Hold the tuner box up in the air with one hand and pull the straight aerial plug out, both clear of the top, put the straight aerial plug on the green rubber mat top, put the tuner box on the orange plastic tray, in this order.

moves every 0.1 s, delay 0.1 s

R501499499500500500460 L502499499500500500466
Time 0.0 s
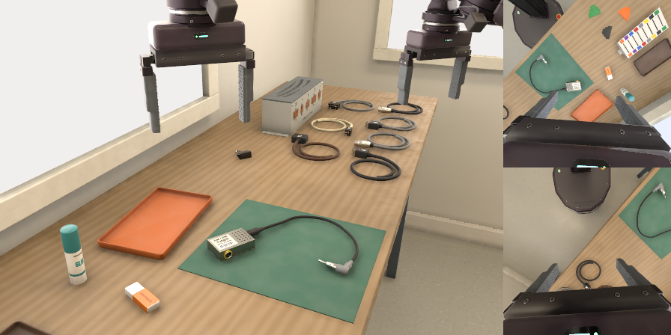C524 R585557457500600500406500466110e655528405 L483546388500600500406500466110e498442324

R496498501504493501460 L502498500500502500500
R488496503509483501460e498499502 L502496502501506500500
R481493503514474502500e498499504 L503495504502509500500
R474491501517467502460e501498509 L503494506502511500500
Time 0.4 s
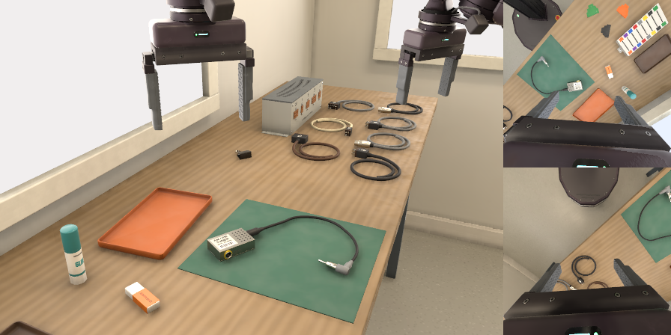C524 R580556458497599512416504445086e655528406 L483545389500600501404501473091e498441323

R470490500518463502460e505497517 L503494506502512500500
R468489499519462502465e507495521 L504494506502513499500
R468489497520462501500 L504494506501513499500
R468488495520461501500 L504494506501512500500
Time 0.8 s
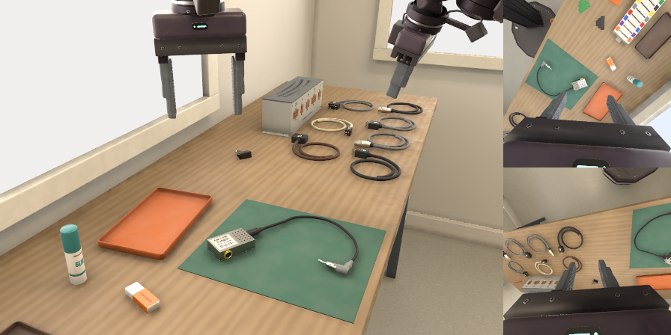C524 R566552458482592535458525413036e658526414 L484542392502600503400502493076e498442324

R467487494520461501500 L504494506502512500500
R467485493521462501500 L503493506502513499500
R468484493522462501500 L503493506502513499500
R469484492522462500500 L504494506502512500500
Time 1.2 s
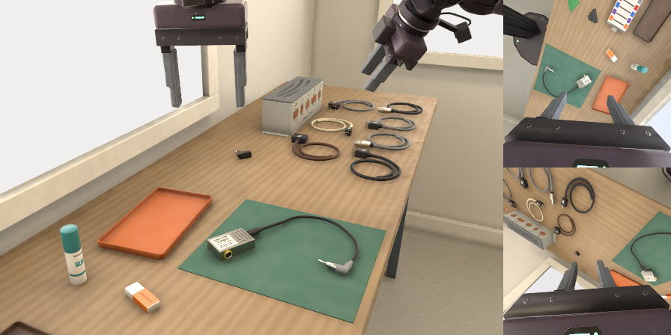C524 R551546455458579545511554416036e662519430 L485540395504600505401503512076e498442324

R470484491522463500500 L504494506502512500500
R471483490522463501500e499466537 L504494505502513500500
R472483489523463501500 L504494505502513500500
R474483488524463500500 L504493506502512499500
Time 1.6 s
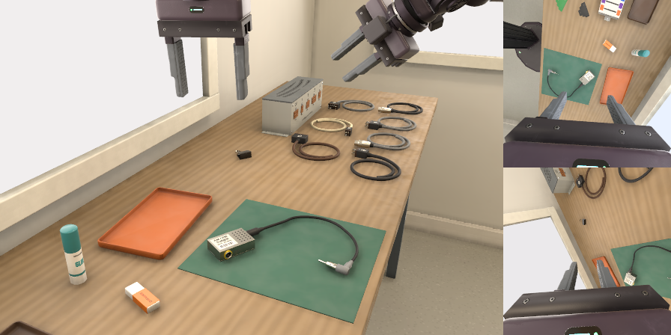C524 R537539451434564539548576457036e662504447 L486538398505600507405503531076e497443324

R475482488524463500500 L504494506501512499500
R476482486524463501500 L504494506501513500500
R478483485525464501500 L503494505502513500500
R480483484526464502500 L504494505502512499500
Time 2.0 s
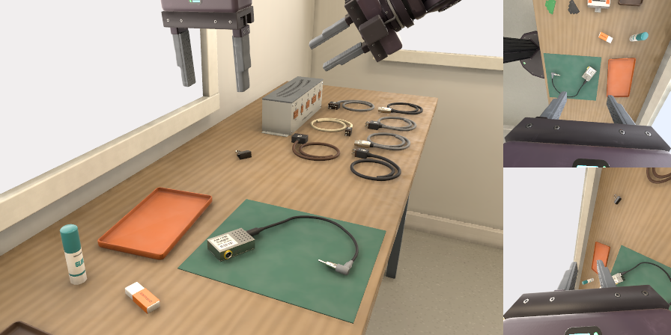C524 R526533446418554520557581517036e659490455 L487535401508599508413503549076e497445325

R481482482526464502500 L504494505502512499500
R482482481526465502500 L504493505502513500500
R483482480526465503500 L504493505502513500500
R485483480526465504500 L504494506502512499500
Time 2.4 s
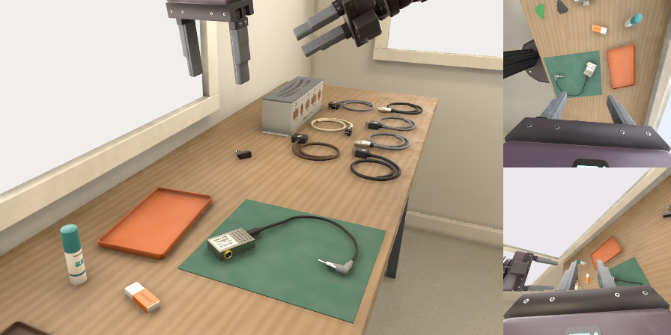C524 R518526438413548493530563572036e652477459 L488533404510599510424502565076e496447326

R487483480526466504500 L504495505501512499500
R488483479526466504500 L504494505502512500500
R490483480526466504500 L504494504502511500500
R493482481526466505500 L504495503501509500500
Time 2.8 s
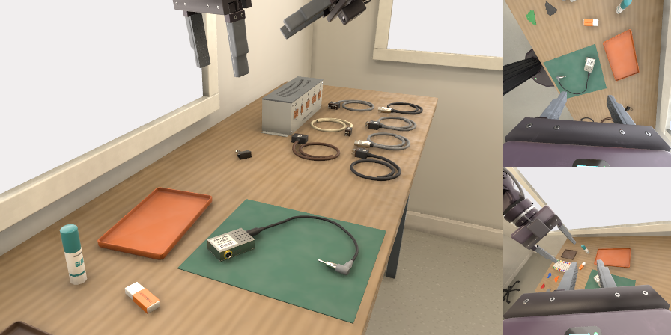C524 R512519429420551469482529594036e641463458 L489531406513599510437501577076e495452328

R497484484523470504500 L503495502501508500500
R499487488519474503500 L503496502501507500500
R500491493512483502500 L503497501501505500500e499510504
R501495497505493501500 Le499507503
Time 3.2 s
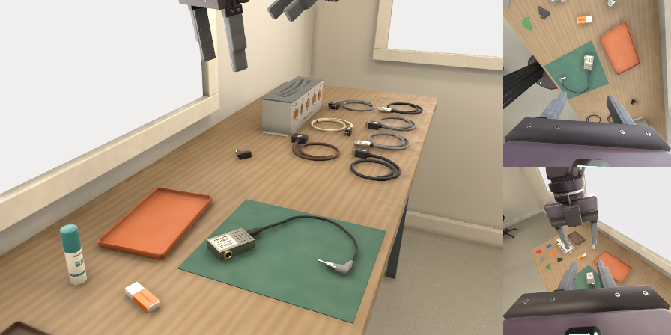C524 R510514424432559456446501584036e633451453 L490530408515598510445500584076e494455329

Le500505502
Le500505502
R502499499 Le500505502
Le500506502
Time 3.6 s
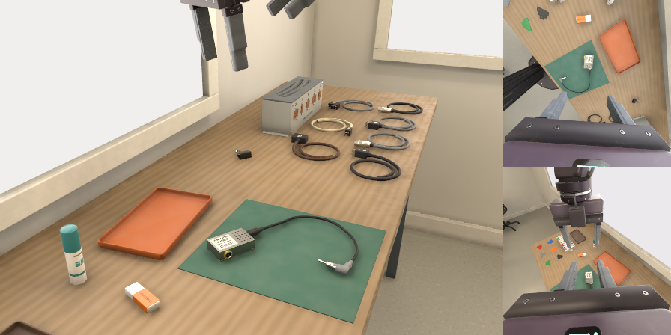C524 R510514424432559456445500584036e633451453 L490530408515598509445500584076e494455330

Le500506502
Le500505502
Le500505502
Le500506502
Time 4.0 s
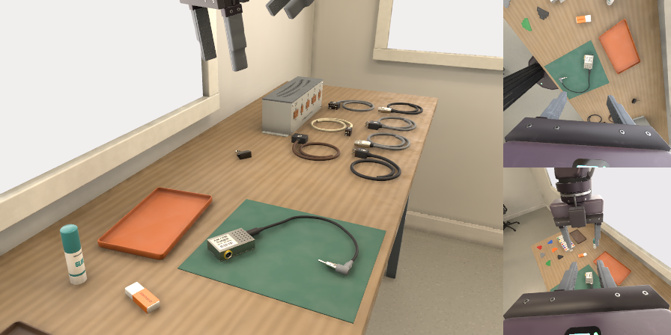C524 R510514424432559456445500584036e633451453 L490530408515598509445500584076e494455330

Le500506501
Le500505501
R504498499 Le500504501
Le500504501
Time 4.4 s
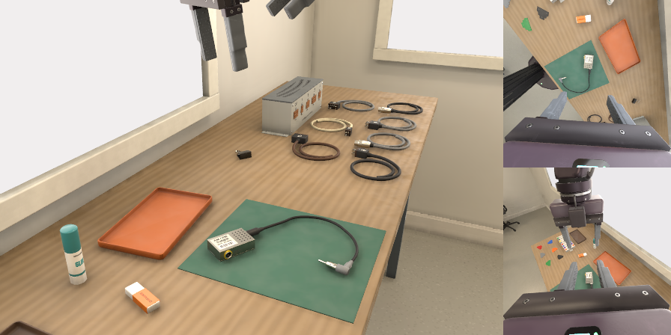C524 R510514424432559456445500584036e633450453 L490530408515598510445500584076e494454330

L502499498
hold
hold
R501500499 L502500498
R502503499e497506498 L502503498e499510502
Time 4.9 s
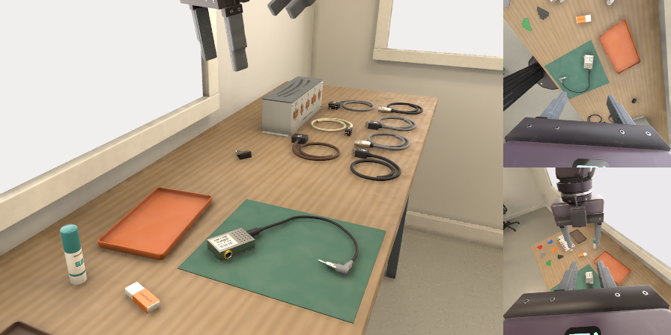C524 R511514424432559456445500584036e633450453 L490530408515598509445500584076e494455330

R502508499e498511499 L502508498e499515502
R502512499e498515499 L502512498e499520501
R502516499e497518498 L501516498e500523501
R502520499e497521498 L501520498e500525501
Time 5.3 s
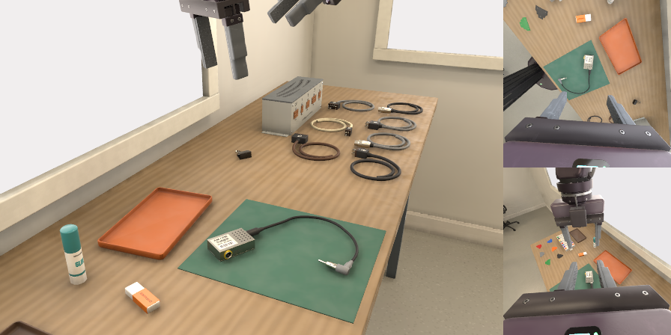C524 R511518424432559456445500584036e633456453 L490534408515598510445500584076e494460330

R501523499e497524498 L502523498e499526502
R501523499e497524498 L502523498e500525501
R502519499e497521498 L502520498e500524501
R502518499e498520499 L502518498e500524501
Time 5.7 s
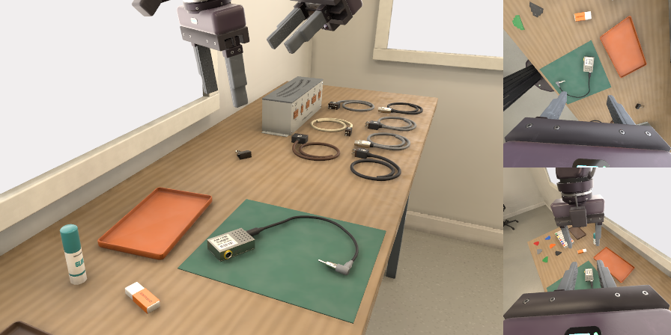C524 R510529424432559456445500584036e633466453 L490545408515598509445500584076e494469330

R502519499e498521499 L502518498e500525501
R502518500e498521498 L502517498e500525501
R502518500e498521498 L502519498e500526501
R502519500e498522499 L502520498e500527501
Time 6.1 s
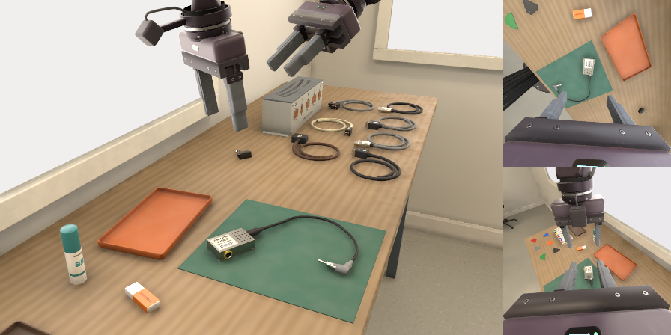C524 R511537424432559456445500584036e633474453 L490553408515598510445500584076e494478330

R502521499e497523498 L502521498e499528502
R501521499e497523498 L501521498e499526502
R501518499e497521498 L501518498e500524501
R502518499e498521499 L502518498e500525501
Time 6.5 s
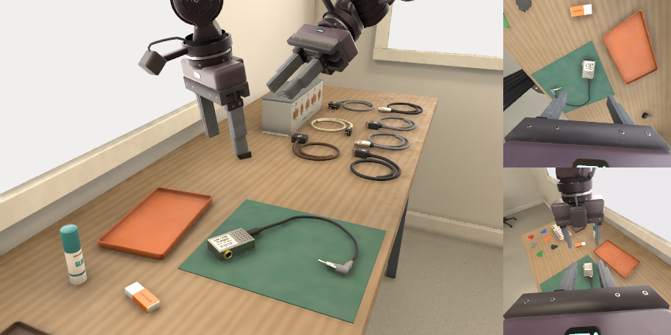C524 R510547424432559456445500584036e633484453 L490563408515598509445500584076e494487330

R502520499e498522499 L502520498e500526501
R502520499e497522498 L502519498e500526501
R501519499e497522498 L502519498e500526501
R501521499e497523499 L501521498e500527501
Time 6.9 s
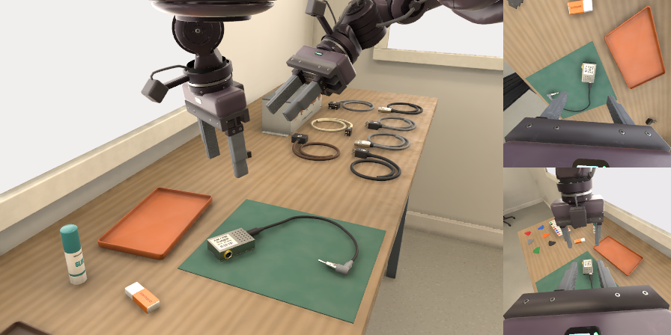C524 R511555424432559456445500584036e633493453 L490571408515598510445500584076e494496330

R502521499e498523499 L501521498e500527501
R502521500e498523499 L502521498e500527501
R502520500e498523499 L502520498e500527501
R502521499e498524499 L502520499e499527502
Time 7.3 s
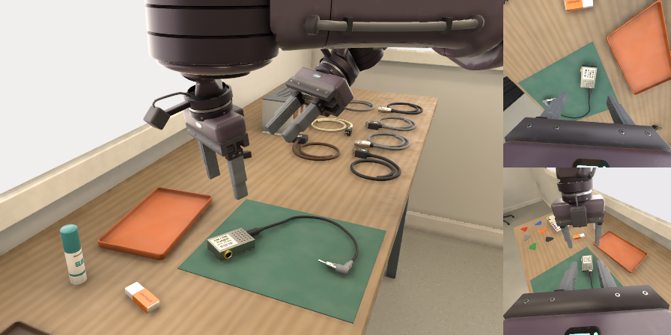C524 R511565424432559456445500584036e633503453 L490581408515598509445500584076e494506330

R501519499e497521499 L501519499e499525502
R501517500e497519498 L501517498e500523501
R501517499e498520499 L502517498e500524501
R502516499e499520499 L502516498e500526501
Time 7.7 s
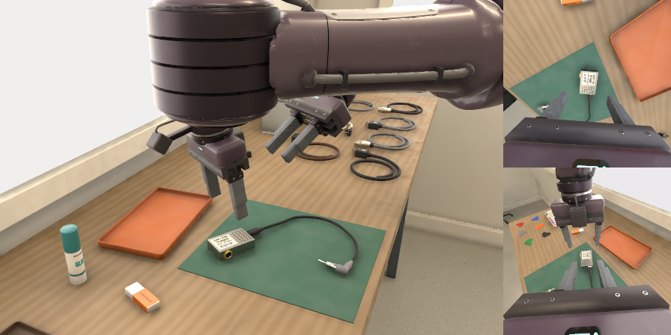C524 R511574424432559456445500584036e633511453 L490590408515598510445500584076e494515330

R502512500e499517499 L501513499e499523502
R502508500e498512499 L501508499e499517502
R501504499 L502504499e500511502
L502501498
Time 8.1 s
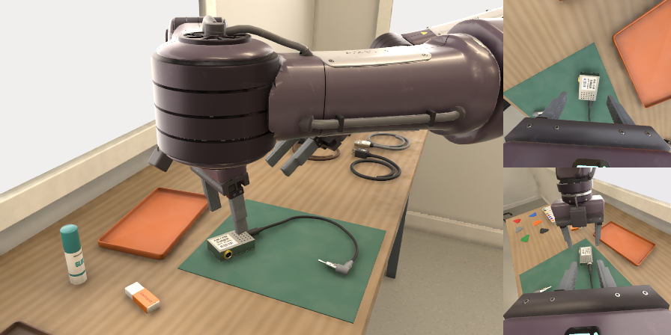C524 R511579424432559456445500584036e633516453 L490595408515598510445500584076e494521330

hold
hold
hold
L502512500
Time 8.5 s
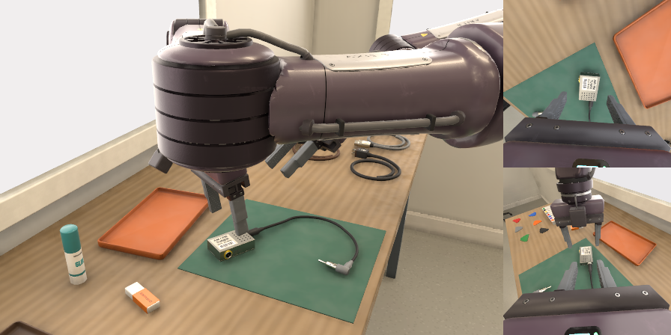C524 R511579424432559456445500584036e633516453 L490595408515598510445500584076e494521330

L504524502
L505527502
L504523502500500500482
L504517501
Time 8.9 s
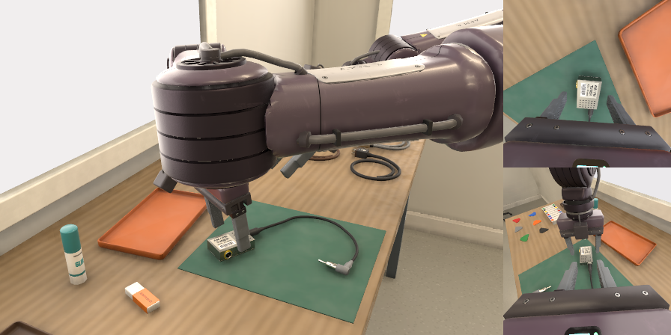C524 R510579424432559456445500584036e633516453 L491606409515598509445501584076e494526331

L503511501
L502506499
hold
hold
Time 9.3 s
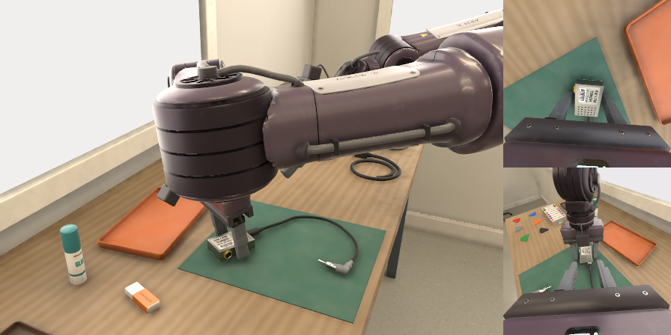C524 R511579424432559456445500584036e633516453 L492609409515598509445500584058e494528332

L502499499500500501460
L502499499500500501460
L501499499500500500460
L501499499500500500490
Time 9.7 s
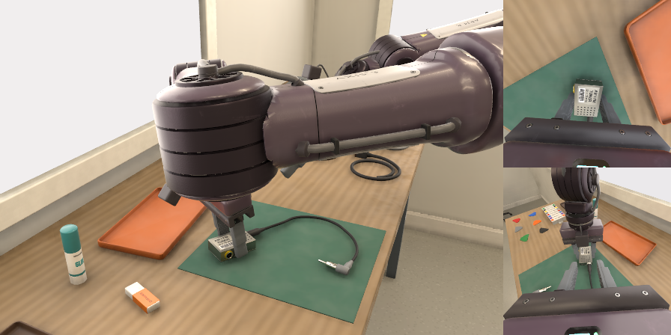C524 R511579424432559456445500584036e633516453 L492609409515599509445500584044e494528332

L501499499500500500490
L501499499500500500490
hold
hold
hold
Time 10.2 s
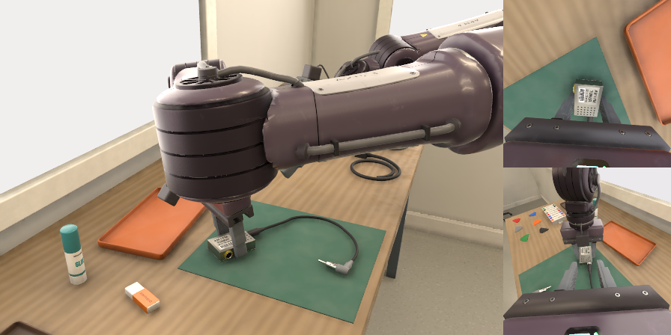C524 R511579424432559456445500584036e633516453 L492609409515599509445500584044e494528332

hold
hold
hold
L502498498
L503498498
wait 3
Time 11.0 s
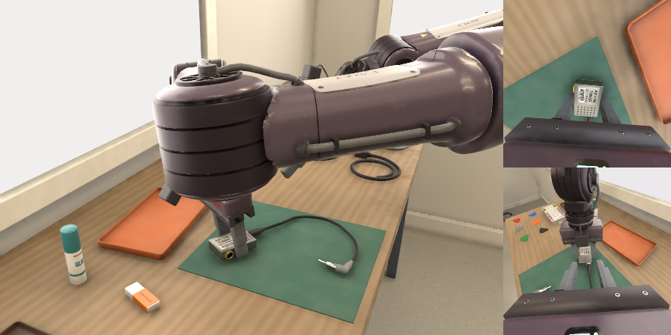C524 R511579424432559456445500584036e633516453 L492609409515599509445500584044e494528332

L501491499
L501483498
L501483498
L501486499
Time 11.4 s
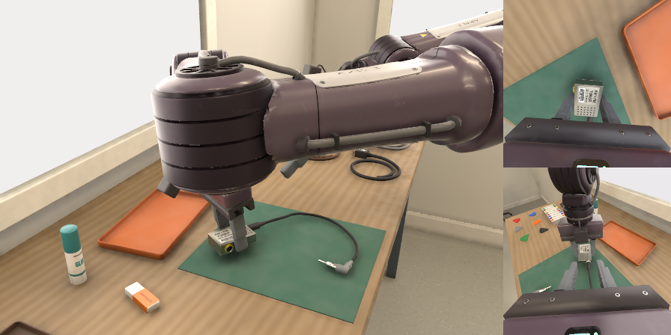C524 R511579424432559456445500584036e633516453 L492604409514599509445500584044e494526331

L501488499
L502489499
L502489499
Re499501499 L501488499e500495500
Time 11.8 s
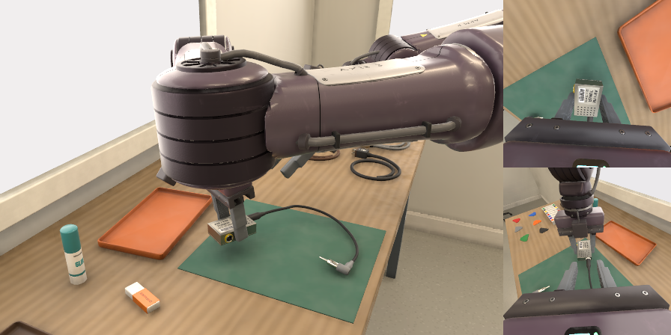C524 R511579424432559456445500584036e633516453 L492600409515599509445500584044e494525331

L501491499
L501495499
L502499498
hold
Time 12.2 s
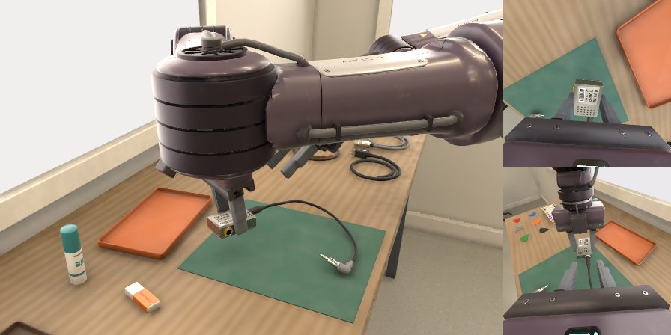C524 R511579424432559456445500584036e633516453 L492598409515599509445500584044e494523331

hold
R502499499
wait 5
Le499499500
hold
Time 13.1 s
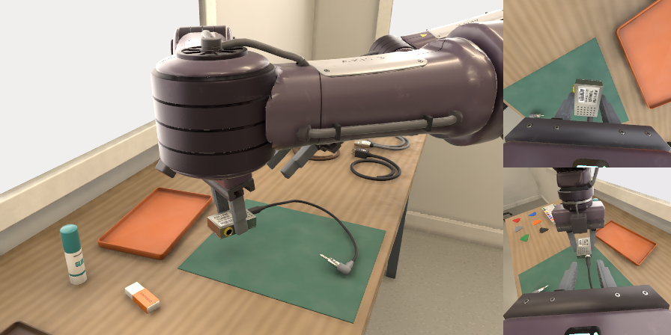C524 R511579424432559456445500584036e633516453 L492598409515599509445500584044e494523331

Le499499500
Le499499500
Le499499500
Le499499500
Le499499500
Le499499500
Le499499500
Le499499500
Le499499500
Le499499500
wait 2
R501500503502500502500 L502494503502500501500
R500501507504500503500 L502490508504500503500
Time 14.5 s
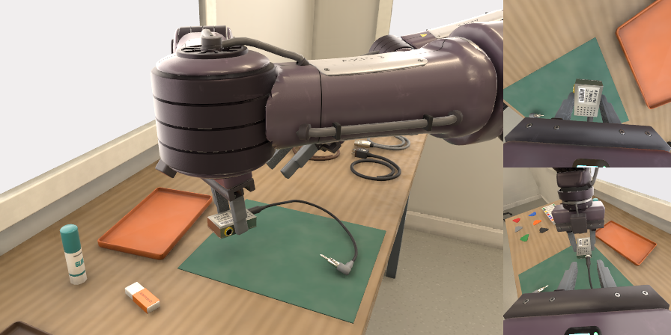C524 R511579424432559456445500584036e633516454 L492597409514599509445500584044e494522331

R500502509505500503500 L503486511505500504500
R500502510505500503500 L503484513506500503500
R500502510505500504500 L503485512505500503500
R500502507504500503500 L503488509504500503500
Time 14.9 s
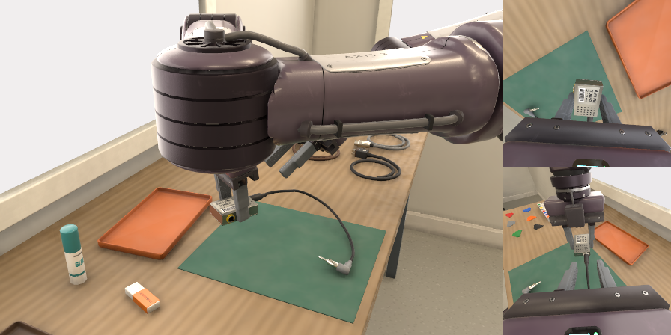C524 R510580428429559460446491583036e634516454 L493592414510598517446491583044e494521330

R501501503 L502493504
L501497500
hold
hold
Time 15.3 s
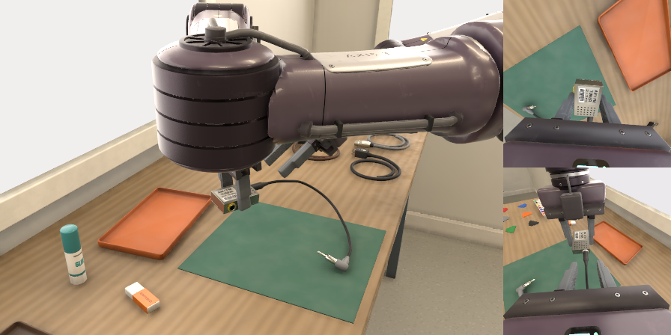C524 R510581430428558462446488583036e634516454 L493590416508598519446488583044e494521330

hold
R494506494500500501500
R487512490
R485513488 L501499499
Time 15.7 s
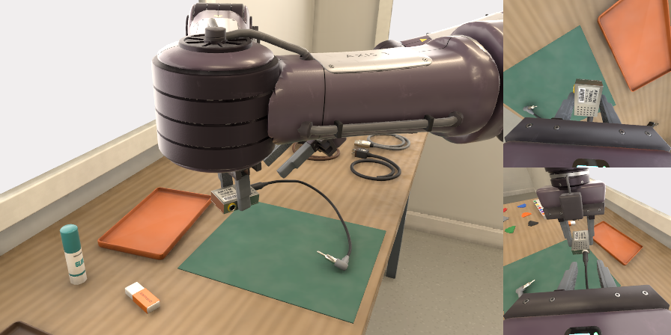C524 R508583428428558461446488583036e630519452 L493590416508598519446488583044e494521330

R487511490501501501488
R491508493
R494506495500500500500
hold
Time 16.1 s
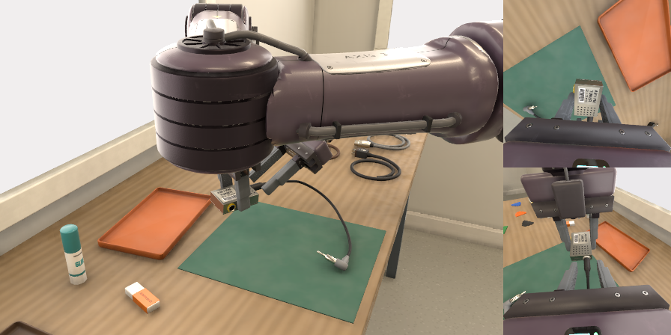C524 R502588425428558462446487583036e625522448 L493590416508598519446488583044e494521330

hold
hold
R501499500500500500476
hold
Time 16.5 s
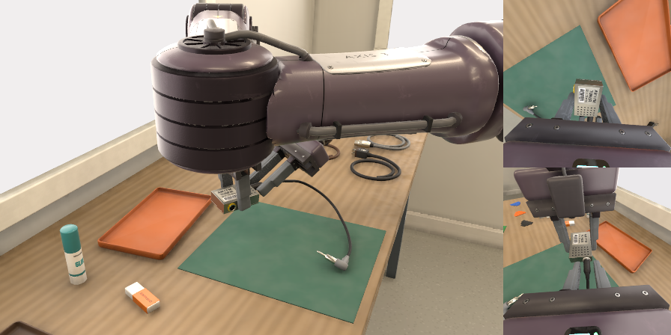C524 R501588425428558462446487583017e625522448 L493590416508598519446488583044e494521330

hold
hold
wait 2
R504499501
R507499503 L500499498
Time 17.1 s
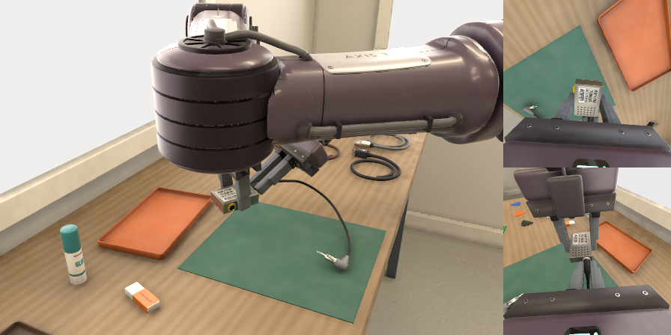C524 R501588425428558462446487583012e625522448 L493590417508598520446488583044e494521330

R510499505 L498499497
R512499507 L495499495
R516499510 L492499494
R518500512 L491499493
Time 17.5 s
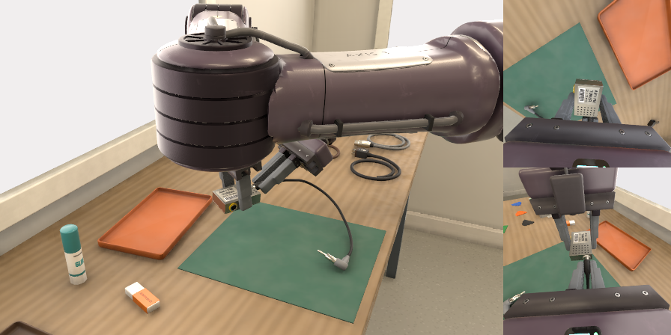C524 R504588426427557462446487583012e628522450 L493590416510597520447488584044e494520330

R517500512 L492499493
R513498507 L497498497
hold
hold
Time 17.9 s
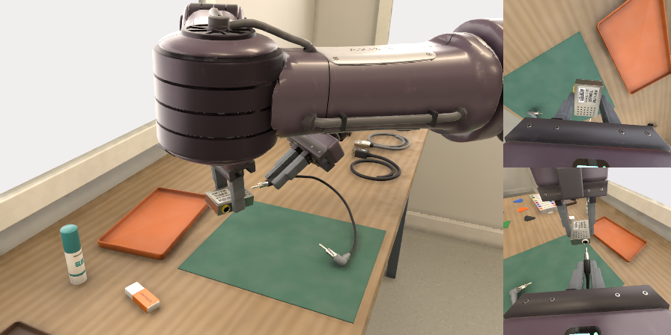C524 R509588430428558462446487583012e632521453 L491590415508598519446488583044e494519329

R501499499
hold
R502500500 L501499499
R501505498499500500500 L494500503
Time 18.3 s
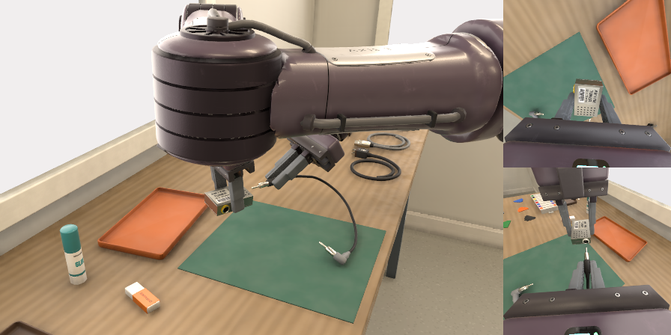C524 R509589430428558462446487583012e632521453 L491590415508598519446488583044e494519329

R500510497 L488502508
R498512495499500499500e496506496 L486503509e496516514
R498510494498500499500e492508494 L488503508e497508511
R499509493498500499500e493509494 L487500507e496504512
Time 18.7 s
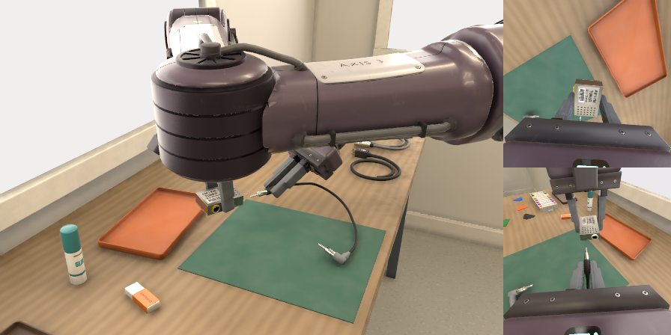C524 R508594428429558461446490583012e630524452 L485591419508598520446488583044e493524334

R499509493498500499500e492509494 L489501506e497502512
R498512492498500498500e490511492 L485503508e496501515
R496514490498500498500 L478505511499500500500e496501522
R495516489498500498500 L474506512498500499500e495499528
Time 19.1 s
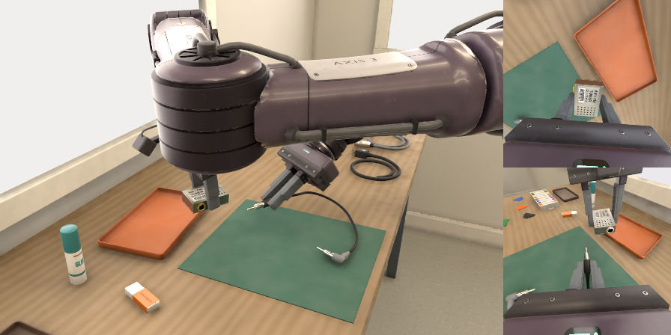C524 R506599425430558459446494584012e627528449 L477593423508598519446489583044e492524340

R496517490498500498500 L473508511497500498500e496496532
R498515492497500499500 L473507509497499498500e497494533
R500511495498500499500 L475506506497499498500e498493533
R501509496499500499500 L478505504497500499500e500495532
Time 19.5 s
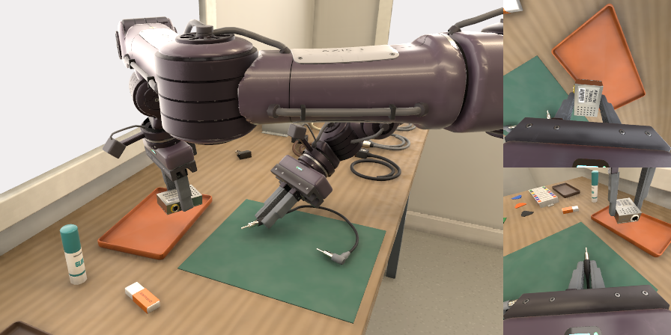C524 R504606421432558456445499584012e624533446 L465597427512598514445495583044e491522353

R501506498 L481505502497500499500e503495531
R502504498499500500521 L485505501498500499500
R502501499 L488503501498500499500
L492502499
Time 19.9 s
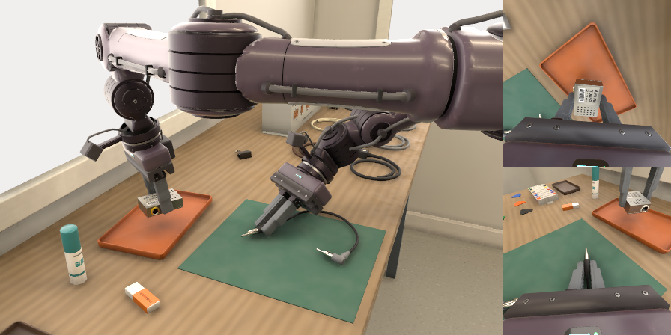C524 R504608421432558456445500584012e623535445 L457600428515598510445500584044e492520364

hold
hold
hold
L502499499
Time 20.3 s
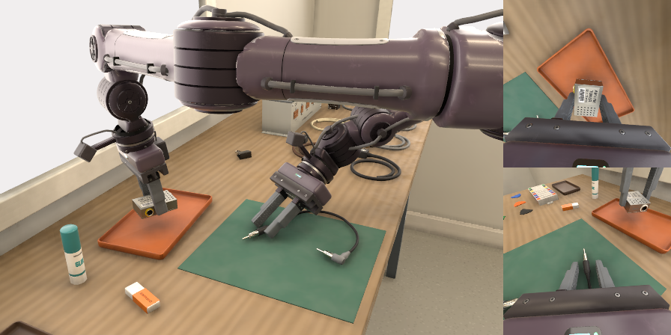C524 R504608421432558456445500584033e623535445 L456600428515598510445500584044e492521365

hold
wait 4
L503498499
hold
hold
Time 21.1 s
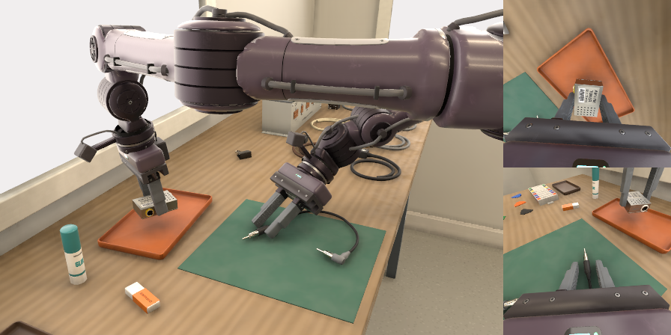C524 R504608421432558456445500584033e623535445 L456600428515598510445500584044e492521365

hold
R502487500 L502504499
R504474501 L502510499e502500506
R507466504 L502512499e500499507
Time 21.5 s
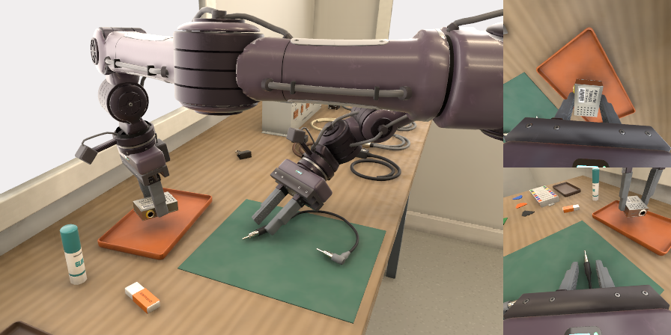C524 R505603421432558456445500584033e625532447 L456603428515598509445500584044e492521365

R511464505 L502511500e503500507
R512467506 L502511499500499500500e501501508
R512472506 L501508499
R510478505 L501505499
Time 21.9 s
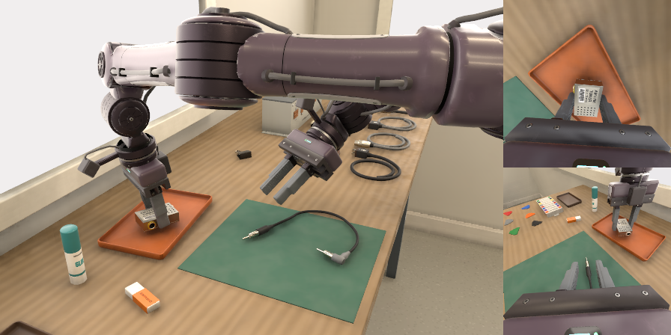C524 R509589424432558456445500584033e631522452 L456608428515598510445500583044e493521367

R508483504 L502503499500500500521
R505490501 L502501499
hold
hold
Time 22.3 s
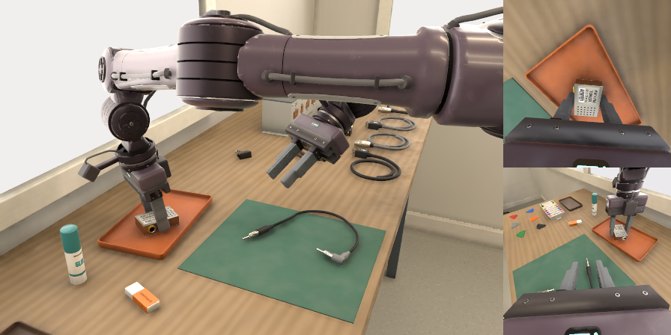C524 R511585425432558456445500584033e633519454 L456609428515598510444500583062e493521367

hold
hold
R502499500
hold
hold
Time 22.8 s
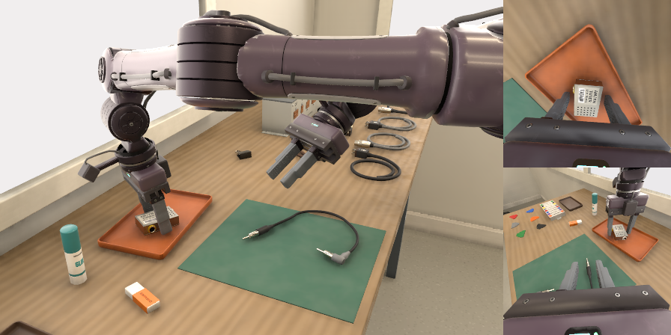C524 R511585425432558456445500584033e633519454 L456609428515598509445500583065e493521367

hold
L502487499
L502475499e499486501
L502466499e501478501
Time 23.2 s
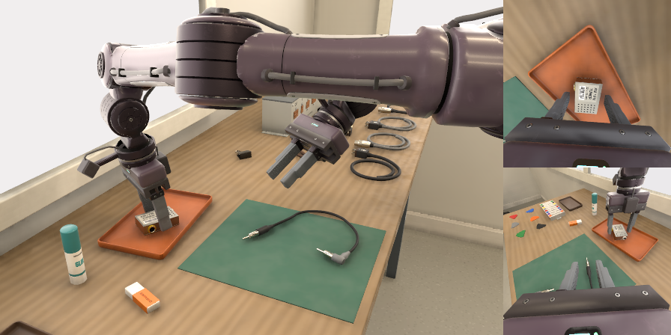C524 R511585425432558456445500584033e633520454 L456604429515598510445500583065e493518366

L502463498e502479502
L502466499e503482505
L502471499
L502477499
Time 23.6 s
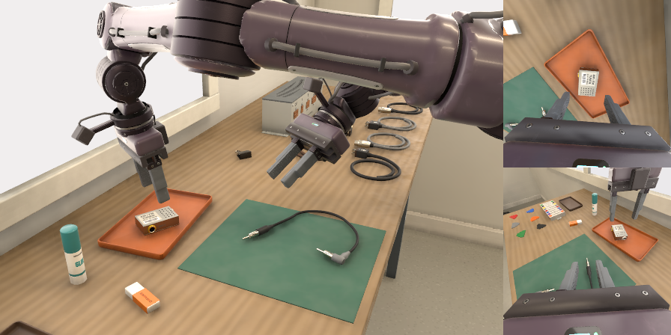C524 R511585425432558456445500584033e633520454 L456590428515598510444500583065e493510365

L502482499
L502489499
L502496499
hold
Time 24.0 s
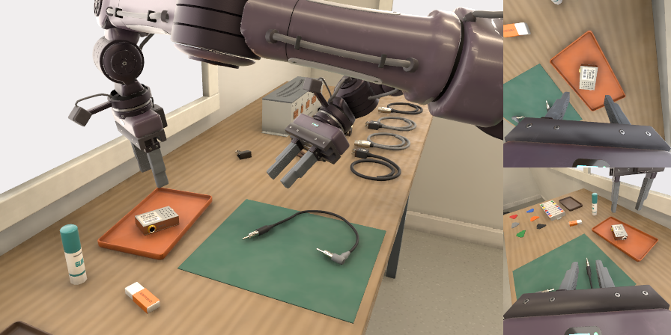C524 R511585425432558456445500584033e633520454 L456585428515598510445500583065e494508365

hold
hold
hold
hold
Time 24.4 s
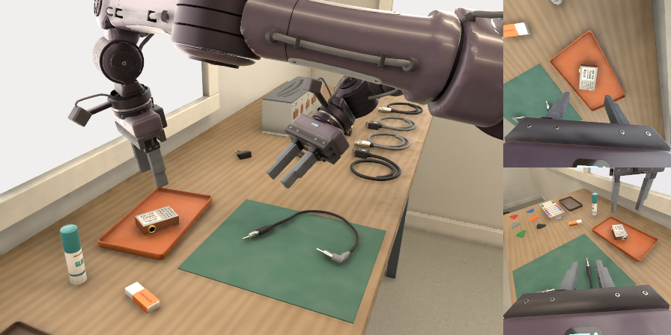C524 R511585425432558456445500584033e633520454 L456585428515598510445500583065e494508365

hold
hold
hold
hold
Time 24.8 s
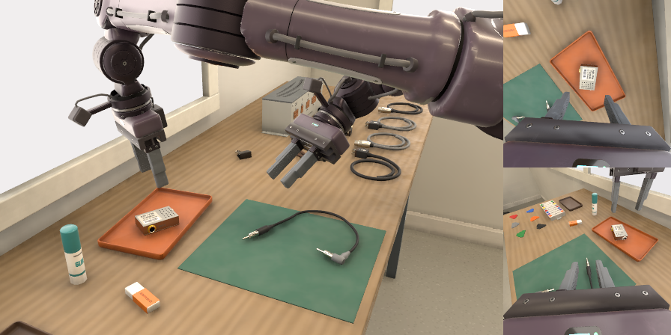C524 R511585425432558456445500584033e633520454 L456585428515598510445500583065e494508365

done
